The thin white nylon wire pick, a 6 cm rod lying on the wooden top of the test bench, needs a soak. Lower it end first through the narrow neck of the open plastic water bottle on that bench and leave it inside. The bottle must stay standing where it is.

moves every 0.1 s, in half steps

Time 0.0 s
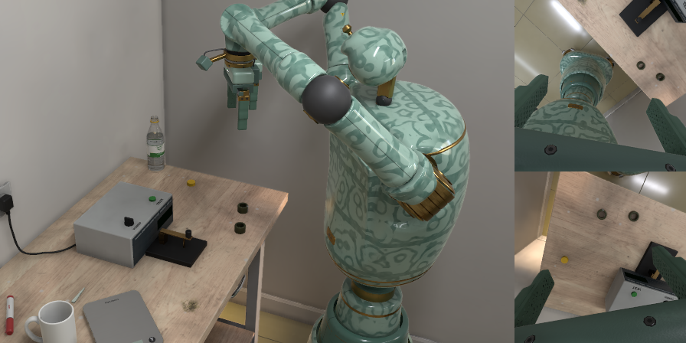C530 R497672647500600500524500403110e556607690 L492650566500600500476500597110e536611511

R500500500500500500460
R502500499500472500460e487524521
R502498499500428500460
R500498500500402500460 L501498502
R498500501500396500462
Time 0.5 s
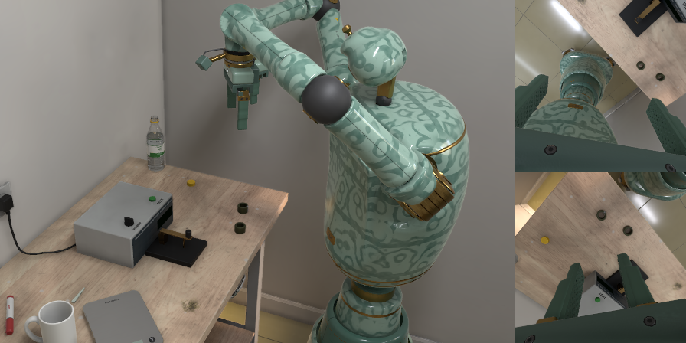C530 R497672647500600500572500431030e551615696 L492650567500600500476500597110e536611511

R500500500501396502500e467556534
R502498499501396502500
R500500500500396500500e482528512 L502500499
R500500500500396500500e494508502
R502498499500396500500e500500500
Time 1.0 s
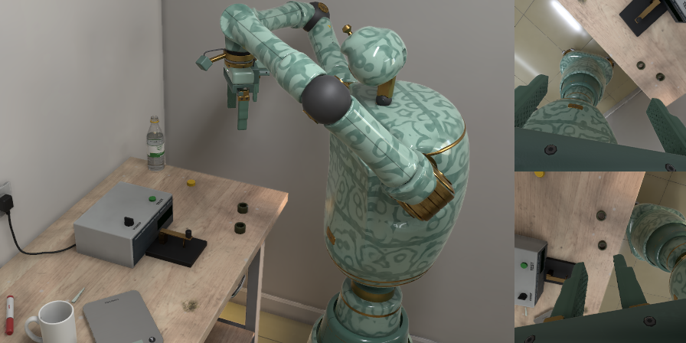C530 R497672647500600500597500524030e545625701 L492650567500600500476500597110e536611511

R502498499500394500500e500498500
R502500499500394500500e499498498
R500500500500396500500e502498499
R502500499495422503500e508506504
R502498496486460504500e516516513
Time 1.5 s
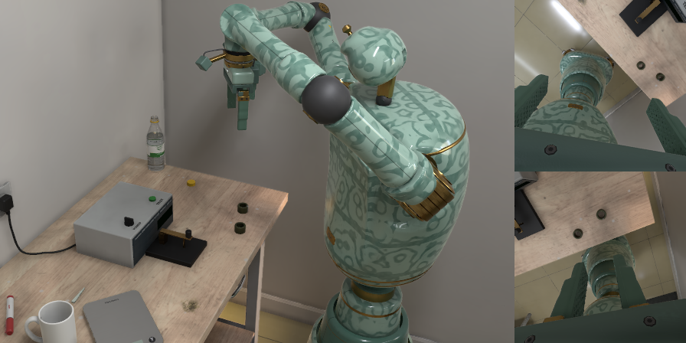C530 R497672647500600496545504589030e546625702 L492650566500600500476500597110e536611511

R502498496476482504500e524522518
R499498496470488506500e527534523
R496496491467488508500
R494496487468486510500e503572529
R493494483468484510500e494576523
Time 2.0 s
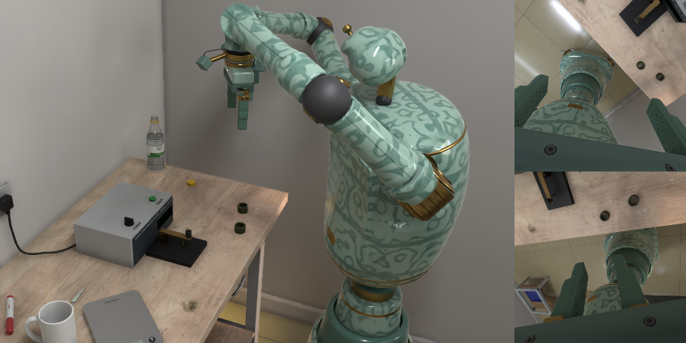C530 R496671645495594467532533589030e550639709 L492650567500600500476500597110e536611511

R491492480469482511500e486580519
R486492476470482513500
R482492473471482515500
R477492470473482518500
R472490466475484519500
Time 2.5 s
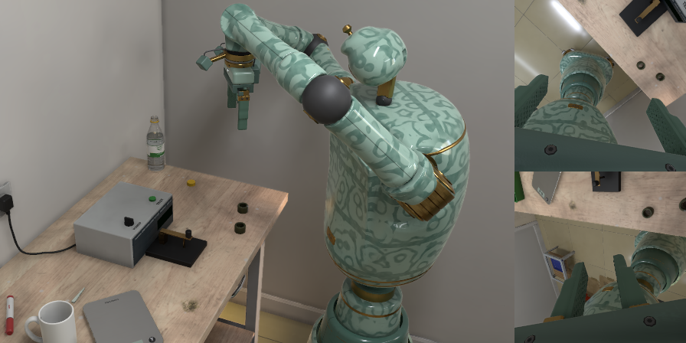C530 R491669638491580441510560579030e548653712 L492650566500600500476500597110e536611511

R464488461477484523500
R459486457476482526500
R452486450480482528500
R445486443484484530500
R438486436490484531500
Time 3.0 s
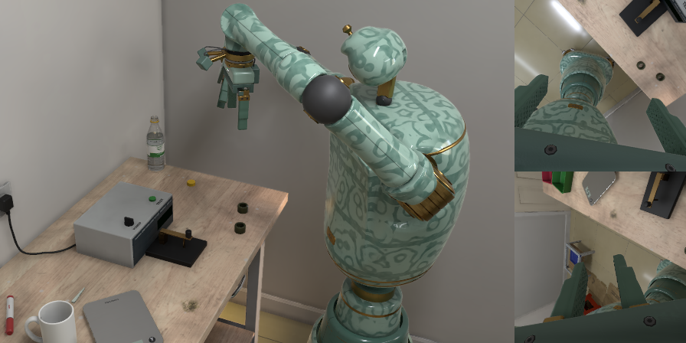C530 R478666624484565425480572566030e536663709 L492650567500600500476500597110e536611511

R430486431495484535500e401562449
R424486426500484536500e397548432
R423486424506484534500
R423488421512486533500
R422490423517486529500
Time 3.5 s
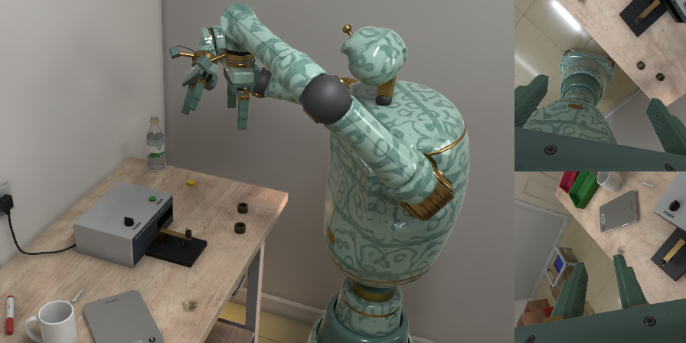C530 R457664603478563425449558563030e508675689 L492650567500600500476500597110e536611511

R424492426521488527500
R426494429525490527500
R428494433528490524500
R430496436531490520500
R435496440532492519500
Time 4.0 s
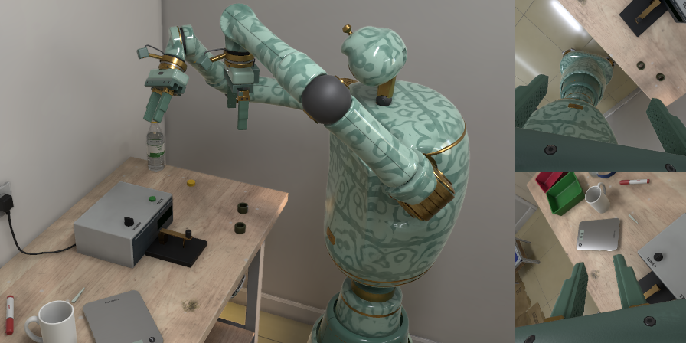C530 R437663584473575440431529567030e491668661 L492650566500600500476500597110e536611511

R438496443533494517500
R445498450533494514500
R451498456531496510500
R461498466526498509500
R474498479519500507500
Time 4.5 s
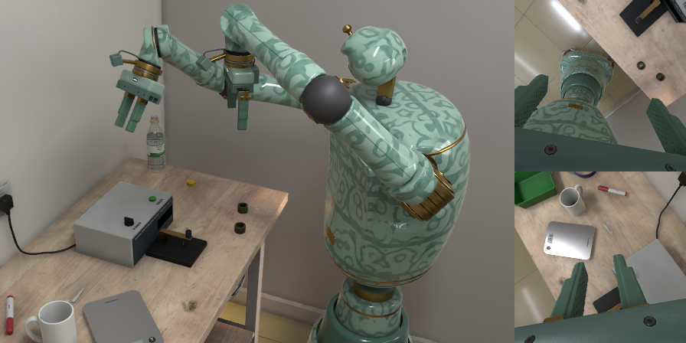C530 R424663571468586460425503566030e487655635 L492650566500600500476500597110e536611511

R486500490509500503500
hold
hold
hold
hold
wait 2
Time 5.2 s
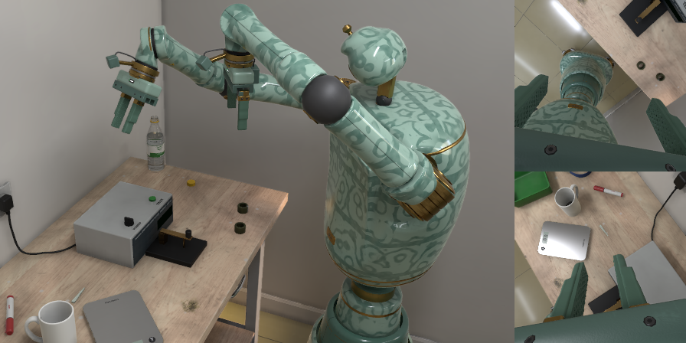C530 R423663570467586462425501566030e487653631 L492650566500600500476500597110e536611511

R503498501
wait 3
R500502500 L500502500
R500510500e498512497 L500510500e499510498
R500520500502500499500e493526497 L500520500e496518498
R499530498e490538499 L499528498e495528496
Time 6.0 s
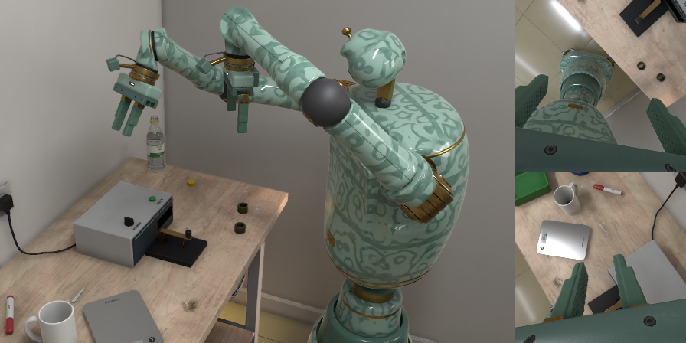C530 R423666570467587462425501566030e487656631 L492652567500600500476500597110e535613511

R499536498e487546502 L499536498e492536496
R498546501e484556506 L500544500e488542493
R500552500e484560508 L500552500e486544490
R501556502e485562510 L500554500e485546488
R501548502e486556507 L502548499501500497500e484544491
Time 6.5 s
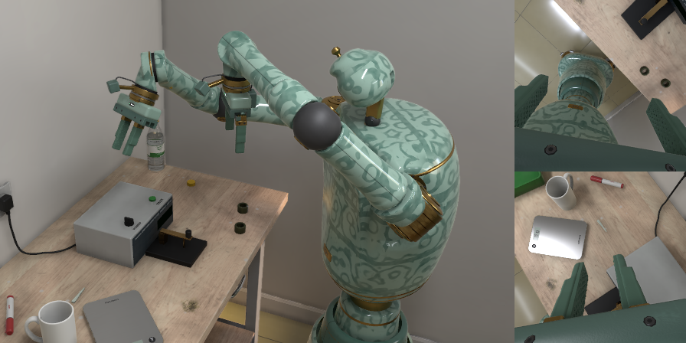C530 R422680570467587463425500566030e482672633 L491666566500600500475500597110e532625508

R502540499e486546504 L500540500e488540493
R502540499e486544507 L501538502500500500500e488538493
R500538500e486544507 L503538501e488538493
R500538500e484544506 L502540499e487540492
R502538499e484544506 L500538500e487540492
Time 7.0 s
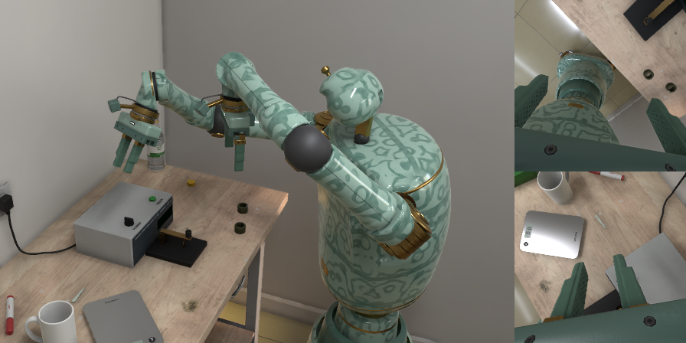C530 R422692570467587463425500566030e478685635 L491677566500600500476500597110e529636506

R503540501499500498500e486544507 L500538500e486540493
R501538502e486542507 L503538501e487538492
R501536502e486540507 L503536501e488538493
R502540499e484542508 L500538500e487540494
R500542500e484544508 L500540500e486542493
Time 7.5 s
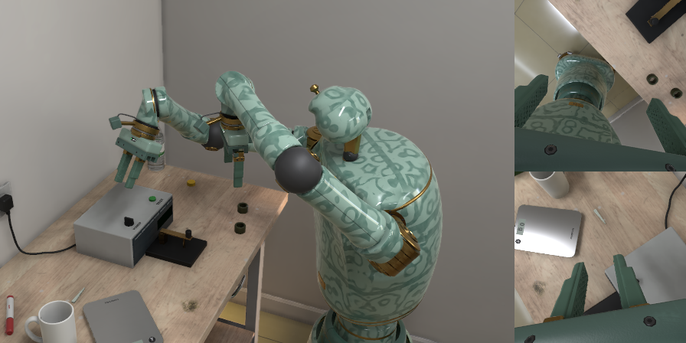C530 R422703570468587463425501566030e474697637 L491688566500600500475500597110e525647504

R501540502e484544508 L503540501e484542491
R503538501e484540508 L503540501e486540493
R503536501e484538508 L502536499e487538494
R503538501e484540508 L502538499e484540494
R503538501e484538508 L503538501e484540494
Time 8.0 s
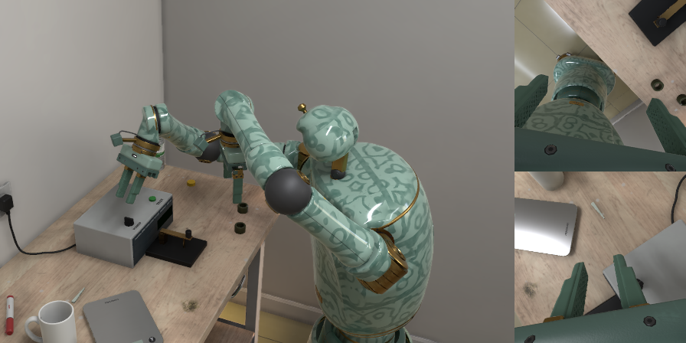C530 R422714570468587463425501566030e470709640 L491700566500600500476500597110e521659501

R503536501e484538508 L503538501e484540494
R503536501e484536508 L503536501e484538494
R503536501e485532510 L503534501e487536494
R503528501e485528510 L506530501e488534496
R504518502e486522507 L506520501e492530498
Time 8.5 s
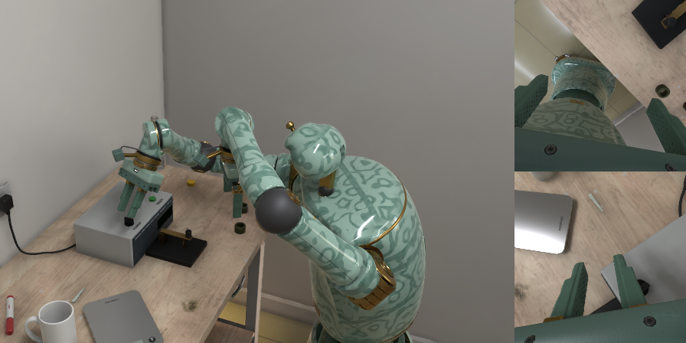C530 R422724570468587462425501566030e465719642 L491710566500600500476500597110e517669500

R506508501501500502500e492510506 L506510501498500501500e496518501
Re499500506
hold
R503500501
hold
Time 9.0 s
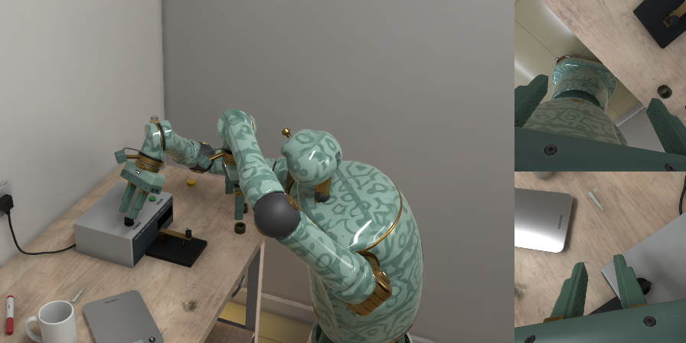C530 R423724570467587463425500566030e464719643 L492711567500600499476501597110e516671500

hold
R484512484
R465526466
R447540449
R437544441498500501500
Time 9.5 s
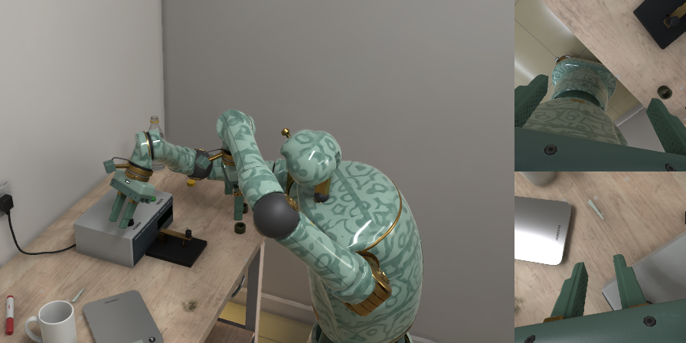C530 R416730564468587463425500566030e463723635 L492711566500600499476501597110e516671500

R436548437
R436552437
R437558439
R443564447498500504500
R461572464
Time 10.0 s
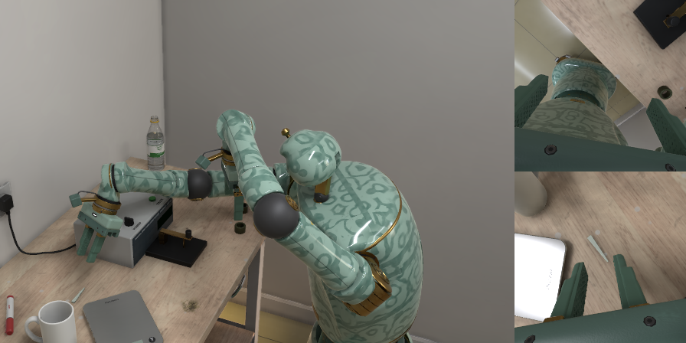C530 R399746547468587462425501566030e465726614 L492711566500600499476501597110e516671500

R478572478
R491558489
R498540497
R501522502
R501506502
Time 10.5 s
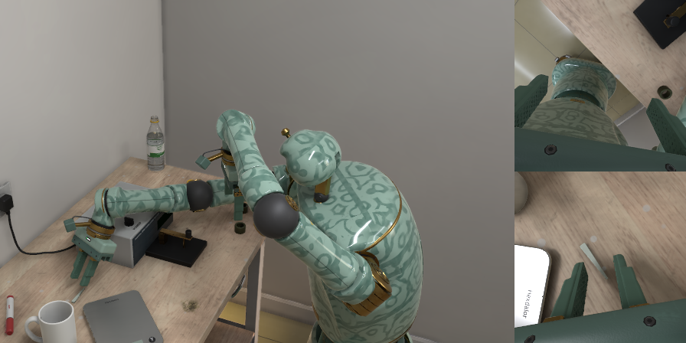C530 R396760545467586462425500566030e465733612 L492711566500600499476501597110e516671500

hold
hold
R502500499
R502506499
R500510500
R501510502
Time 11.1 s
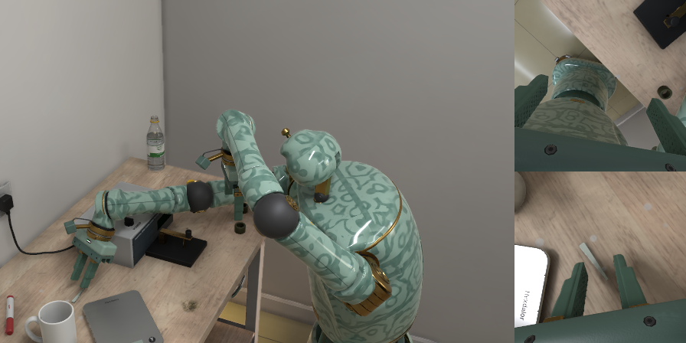C530 R396762545467586462425500566030e465734612 L492711566500600499476501597110e516671500

R503508501
R502508499
R502508499
R502510499
R501510502
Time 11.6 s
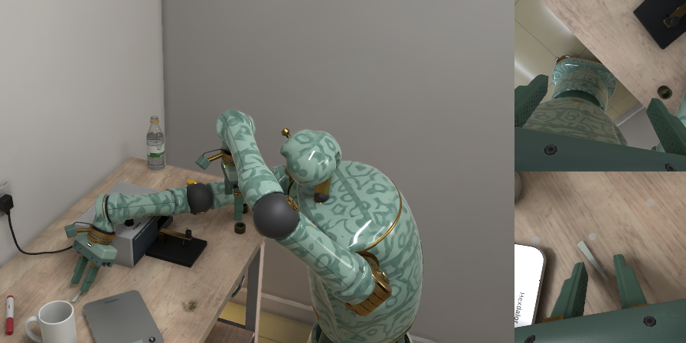C530 R396765544467586462425500566030e466736612 L492711566500600499476501597110e516671500

R501510502
R500508500
R502508499
R503510501
R501510502
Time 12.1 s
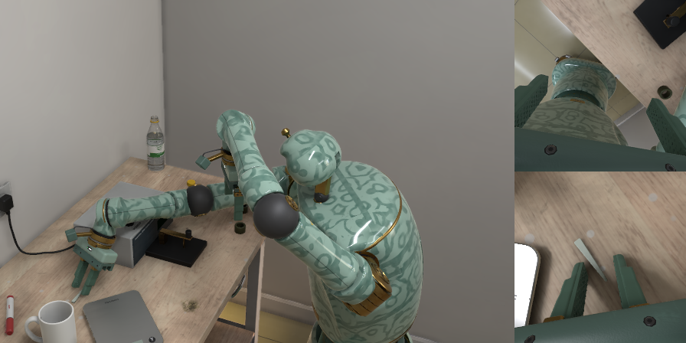C530 R396768545467586462425500567030e466738613 L492711566500600499476501597110e516671500

R500498500
hold
hold
R503498501
hold
hold
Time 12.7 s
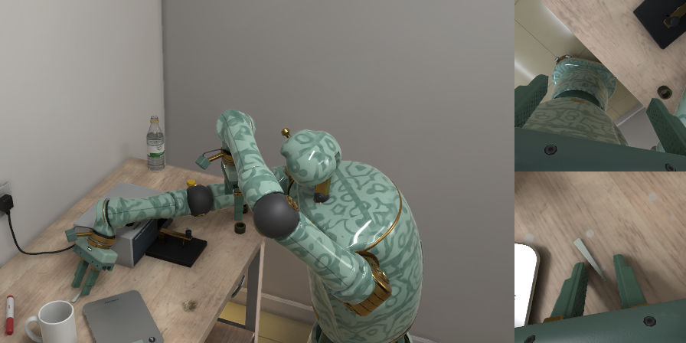C530 R396768545467586462425500566030e466738613 L492711566500600499476501597110e516671500

R502498499500500500470
hold
hold
R500500500500500500506
hold
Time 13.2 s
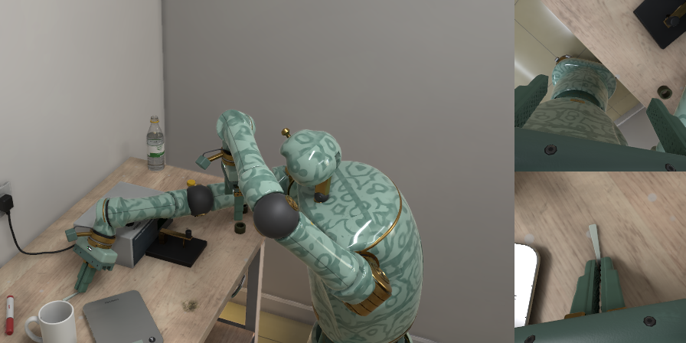C530 R396768545467586462425500567004e466737613 L492711566500600499476501597110e516671500

hold
hold
hold
R502498499500500500510
R499498498
R498498497
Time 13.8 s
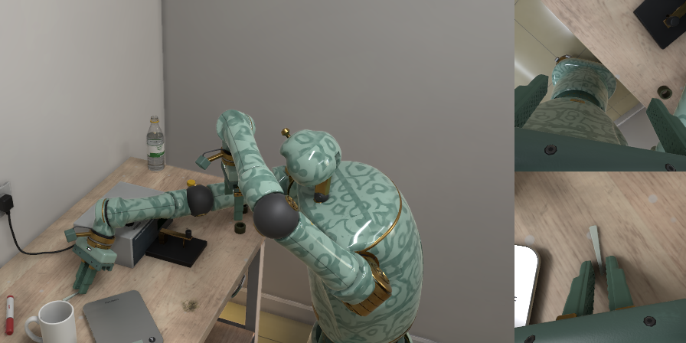C530 R396767544467586462425500567014e466737612 L492711566500600499476501597110e516671500

R495498496
R494498494
R497498495
hold
hold
hold
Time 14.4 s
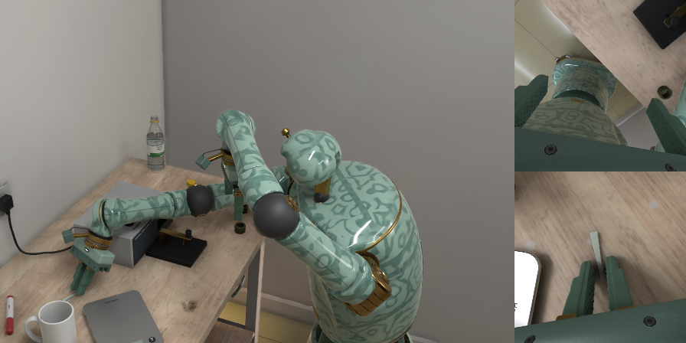C530 R394767543467586462425500567014e466736610 L492711566500600499476501597110e516671500

R500498500500500500485
hold
hold
hold
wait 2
R505470504496502498500
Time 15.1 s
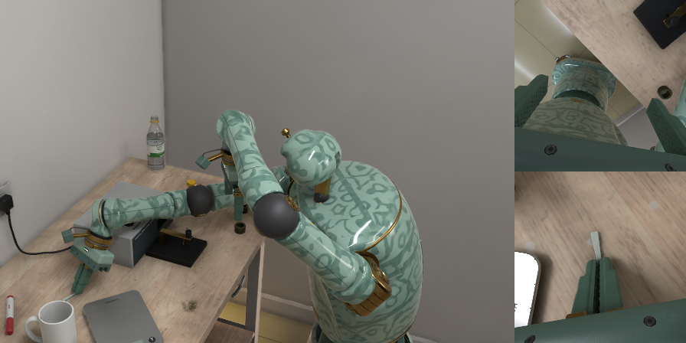C530 R394767543467586462425500567002e466735609 L492711566500600499476501597110e516671500

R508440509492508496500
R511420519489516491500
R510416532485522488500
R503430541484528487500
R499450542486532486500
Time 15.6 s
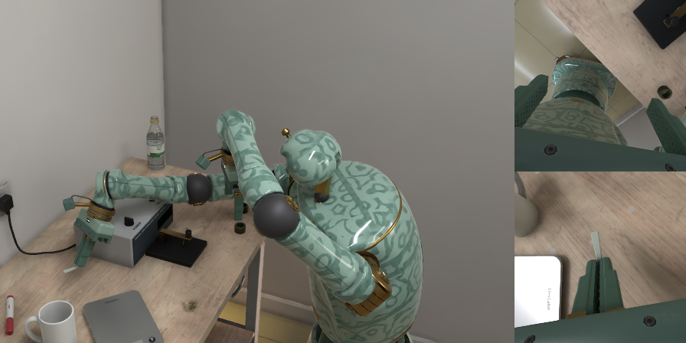C530 R396748550467585458439515578002e464729616 L492711566500600499476501597110e516671500

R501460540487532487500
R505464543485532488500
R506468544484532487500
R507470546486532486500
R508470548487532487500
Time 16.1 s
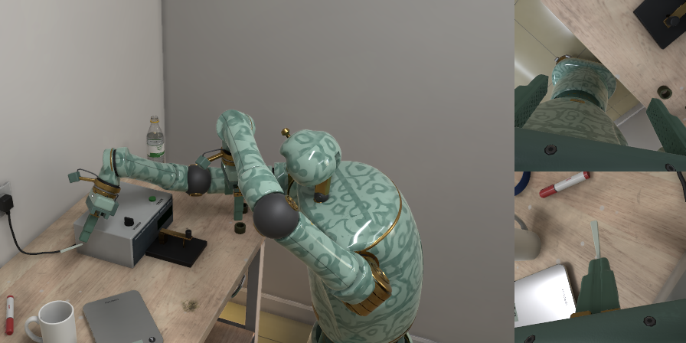C530 R396739562464583457468532589000e463728626 L492711566500600499476501597110e516671500

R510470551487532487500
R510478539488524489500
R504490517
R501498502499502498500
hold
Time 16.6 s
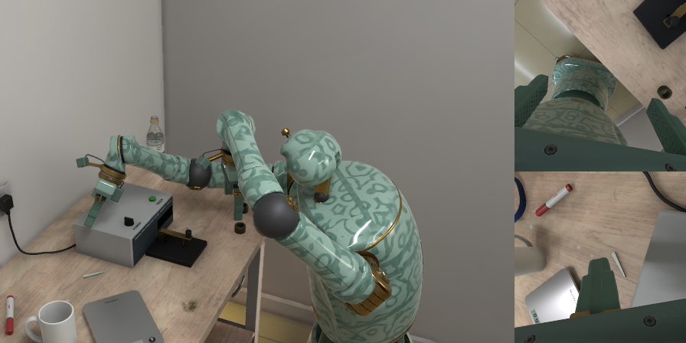C530 R397734570463582457487541590000e463728633 L492711566500600499476501597110e516671500

hold
R505502482507496500540
R509506460515490497540
R511510442524486496540
R513518436528484495540
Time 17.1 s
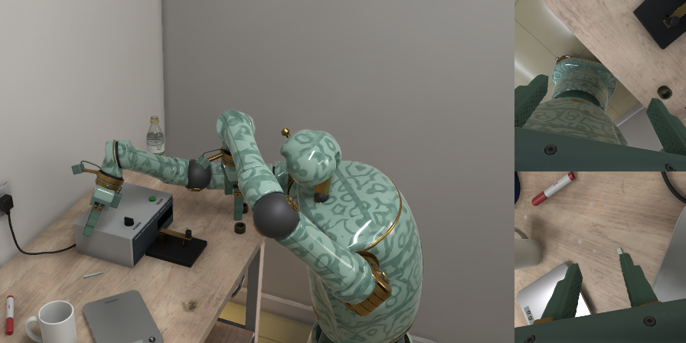C530 R399736562467587464481532593043e463723623 L492711566500600499476501597110e516671500

R511536444529484497537
R508552461529484497500
R504564481531484499500
R503568493529484500500
R502568499522488500500
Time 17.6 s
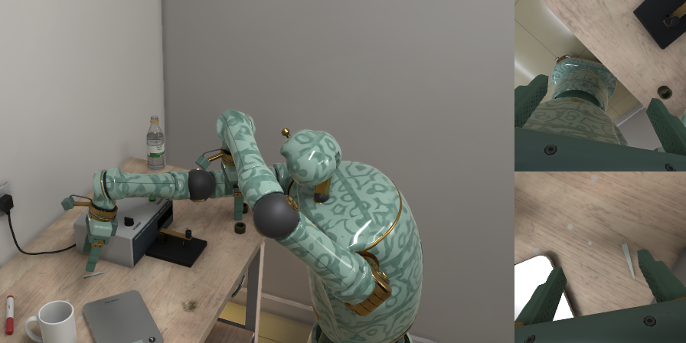C530 R401751553474595485466506594080e467721605 L492711566500600499476501597110e516671500

R502562503513492501500
R501548504
R502534503
R503516501
hold
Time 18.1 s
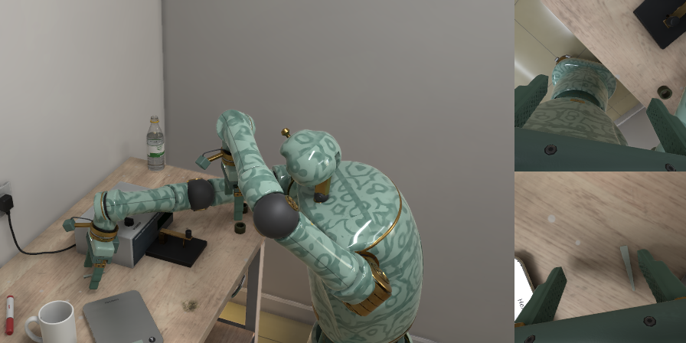C530 R401763553474596490463500593080e467728606 L492711566500600499476501597110e516671500

hold
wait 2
R501502502
R501506502
R500508500
R500508500
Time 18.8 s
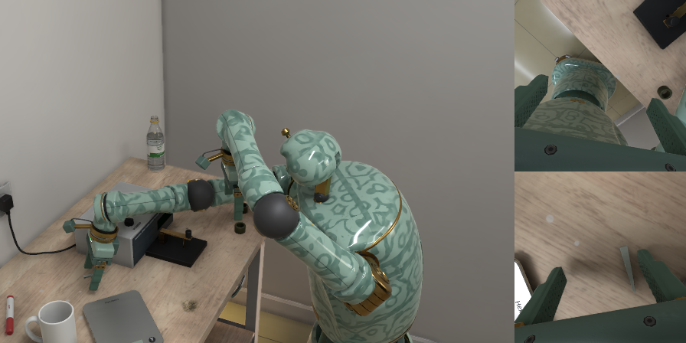C530 R401765553474596490463500593080e467729606 L492711566500600499476501597110e516671500

R500510500
R501510502
R501508502
R500508500
R500510500
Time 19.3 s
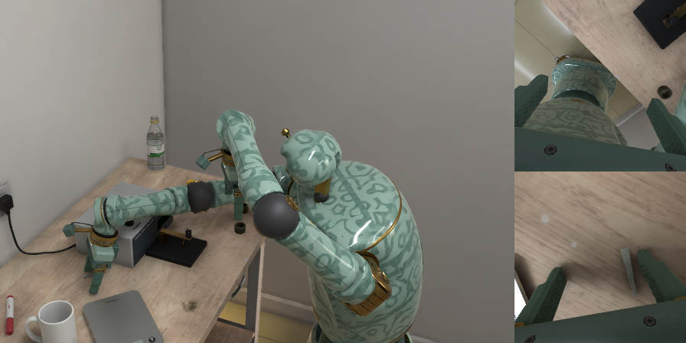C530 R401768553474596490463500593080e467731607 L492711566500600499476501597110e516671500

R502510499
R500498500
hold
R503498501
hold
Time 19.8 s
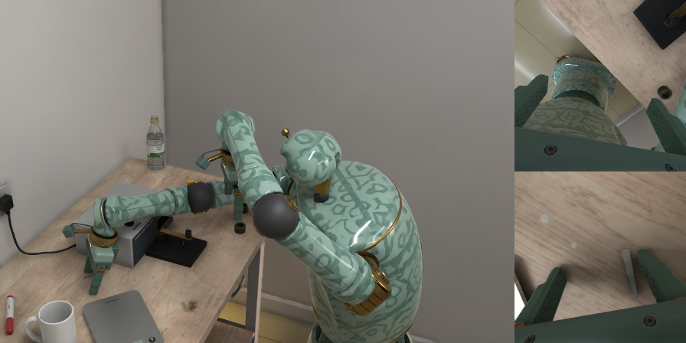C530 R401768553474596490463500593080e467731607 L492711566500600499476501597110e516671500

hold
hold
R502498499500500500460
R502498499500500500460
R500498500500500500460
R500498500500500500460
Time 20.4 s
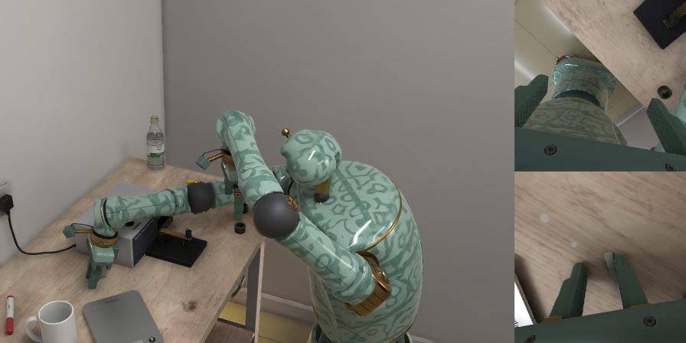C530 R401768553474596490463500593031e467731606 L492711566500600499476501597110e516671500

hold
hold
hold
hold
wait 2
R494480494497506507500
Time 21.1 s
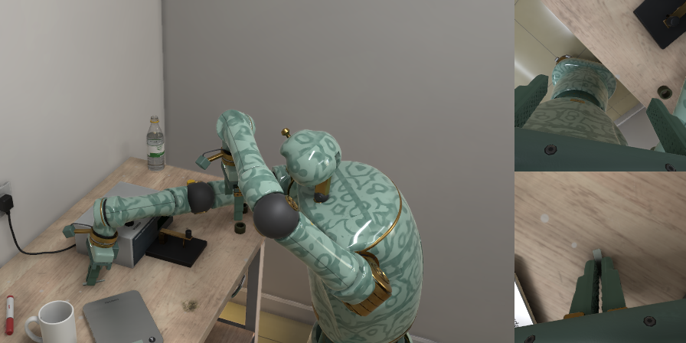C530 R400768553474596490464500593005e467731606 L492711566500600499476501597110e516671500

R487456492494512513500
R490426499493516522500
R497404514492520527500
R502400535493520526500
R505406554494518523500
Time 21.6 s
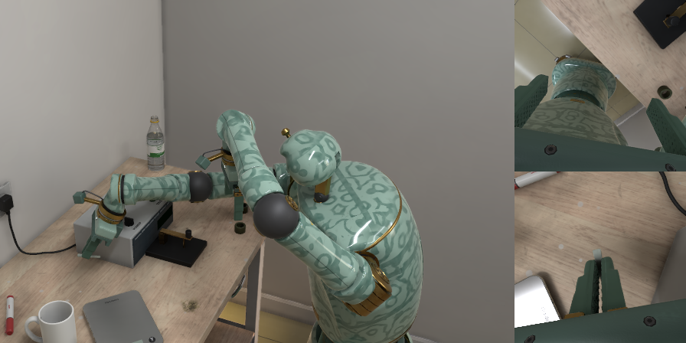C530 R398745557452587490480500598005e465727614 L492711566500600499476501597110e516671500

R507418572494516523500
R509430585497518524500
R509440593497518524500
R511448599498518526500
R511456603501520526500
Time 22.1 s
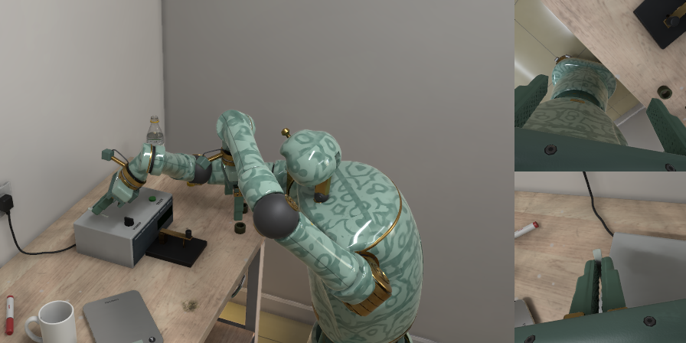C530 R400727582430572497497501600005e463726636 L492711566500600499476501597110e516671500

R514462606502520528500
R518470609503520529500
R519476610503520529500
R519480610505520528500
R521484611506522530500
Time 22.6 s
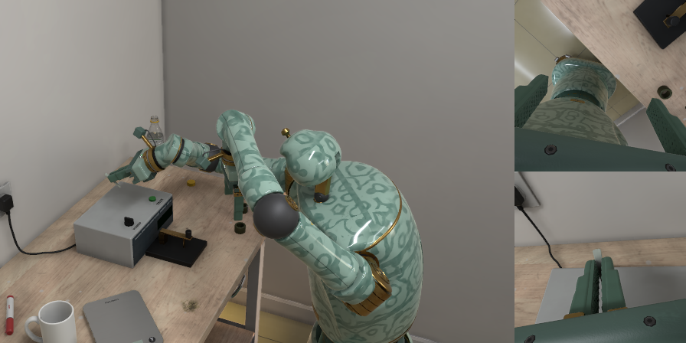C530 R405720612414549514516500599005e469729661 L492711566500600499476501597110e516671500

R524486611507522532500
R526486610508520530500
R526484610510518529500
R528482609510518529500
R528480609512518528500
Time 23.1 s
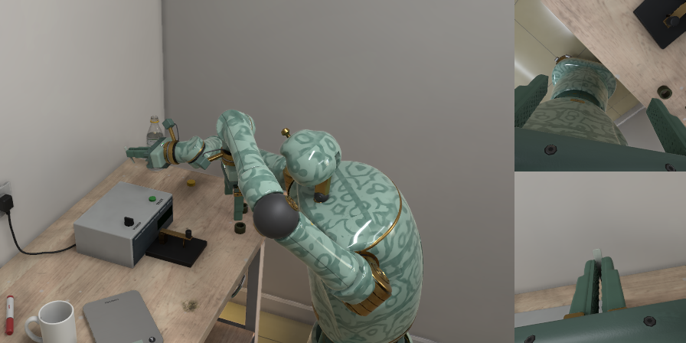C530 R412715643408520533534499594005e485732684 L492711567500600499476501597110e516671500

R528478609511518527500
R526474608511516527500
R525470606512514525500
R525470606511514524500
R524472604510514522500
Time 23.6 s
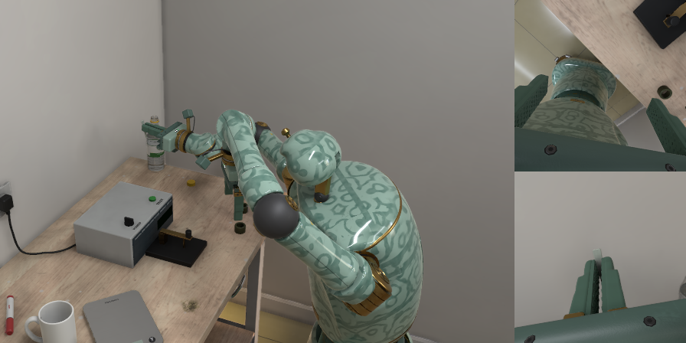C530 R419707673412493547547499588005e508727701 L492711567500600499476501597110e516671500

R521478596509510518500
R517484587506508513500
R514490563503504508500
R509494542e536490507
R505496521
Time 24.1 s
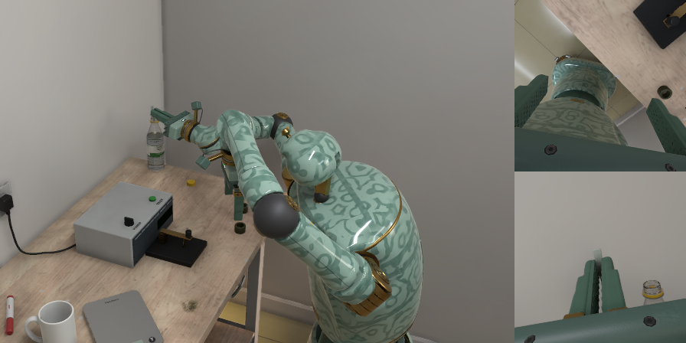C530 R423704691415483551551500586005e526721707 L492711566500600499476501597110e516671500

R502498506
hold
hold
R499500513501500502500
R497500528502500503500
R498502540503500505500
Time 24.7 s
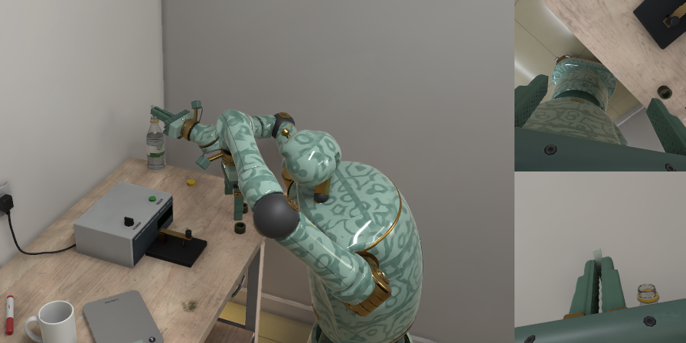C530 R422704694416482551551500586005e528720707 L492711567500600499476501597110e516671500

R497504545504500507500
R495504547504500507500
R496504544504500507500
R497504536503500505500
R497504528502500503500
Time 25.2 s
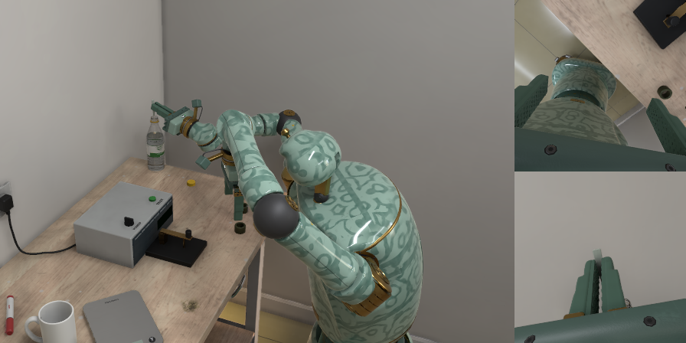C530 R421705706417474550551499586005e533718707 L492711567500600499476501597110e516671500

R499506520502500503500
R500508514
R502510506
R503514501
R502516499501500502500
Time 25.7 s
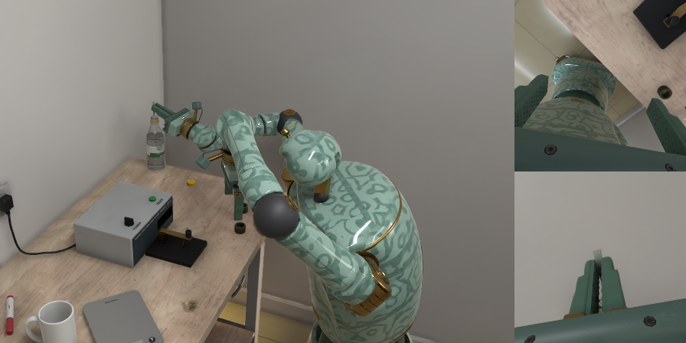C530 R420708710417473549551499586005e533718707 L492711567500600499476501597110e516671500

R500518500
R500520500
R502518499
R502514499
R502510499
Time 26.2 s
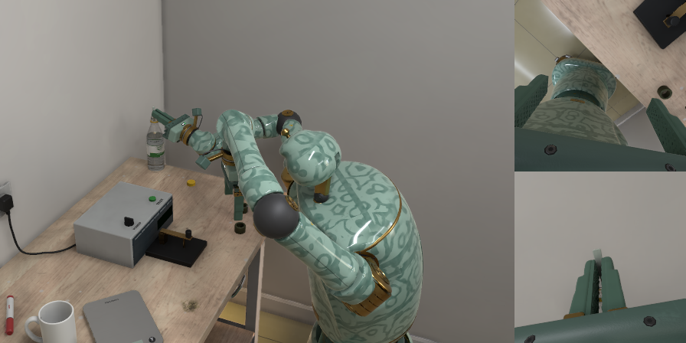C530 R420713710418472549551499586005e532718707 L492711567500600499476501597110e516671500

hold
R500502500
hold
hold
R503498501500500500522
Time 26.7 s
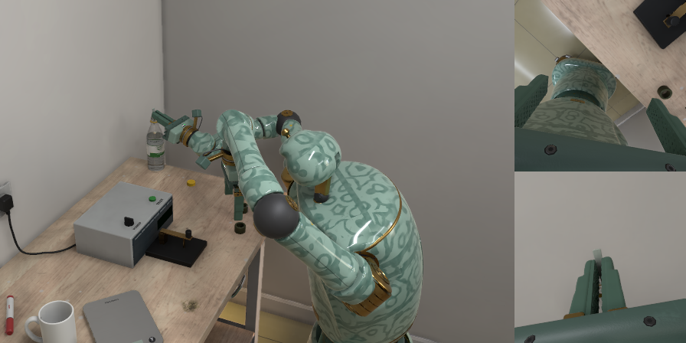C530 R420714710418472549551499586005e532718707 L492711566500600499476501597110e516671500

R503496501
hold
R502494499
R507482496
R516468492
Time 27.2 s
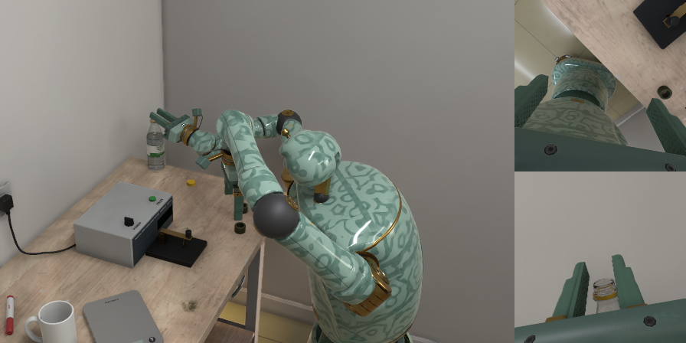C530 R421712709418472549551499586027e533718707 L492711567500600499476501597110e516671500

R539458479e530494502
R555456468
R554464469
R539476476
R521488488
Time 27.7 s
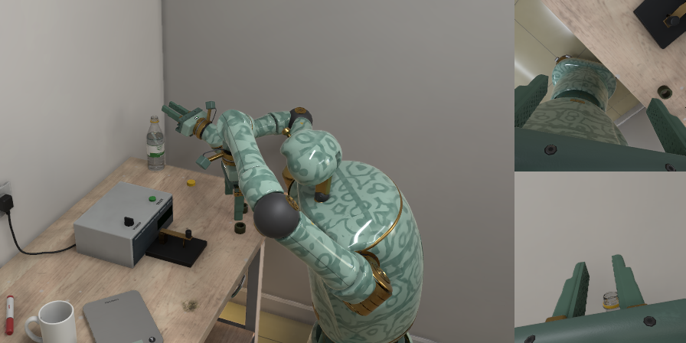C530 R432703702417472549551499586027e542715708 L492711566500600499476501597110e516671500

R508494497
hold
hold
hold
hold
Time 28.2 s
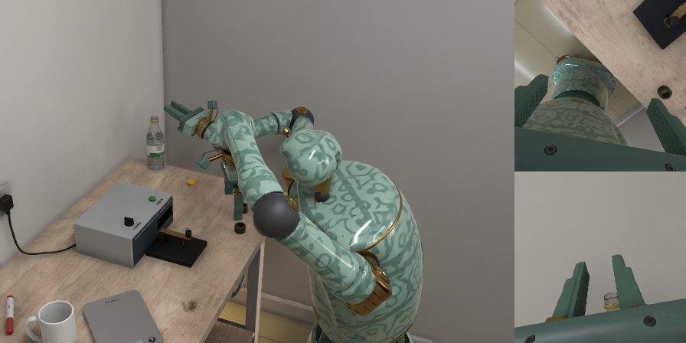C530 R433703702418472549551499586027e543715708 L492711567500600499476501597110e516671500

hold
hold
hold
hold
hold
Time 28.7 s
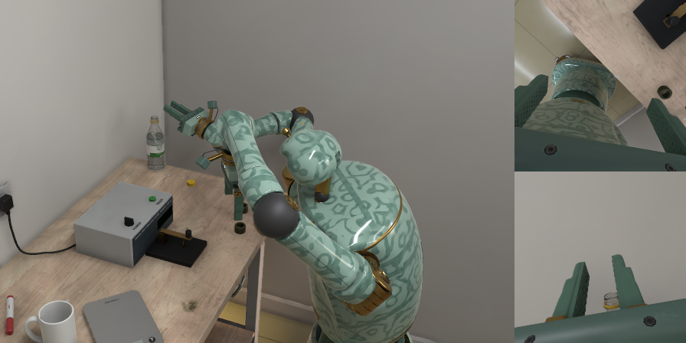C530 R433703702418472549551499586027e543715708 L492711567500600499476501597110e516671500

hold
hold
hold
hold
hold
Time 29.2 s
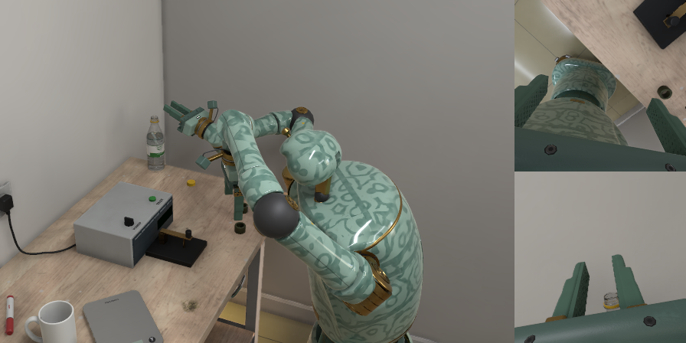C530 R433703702418472549551499586027e543715708 L492711567500600499476501597110e516671500

done
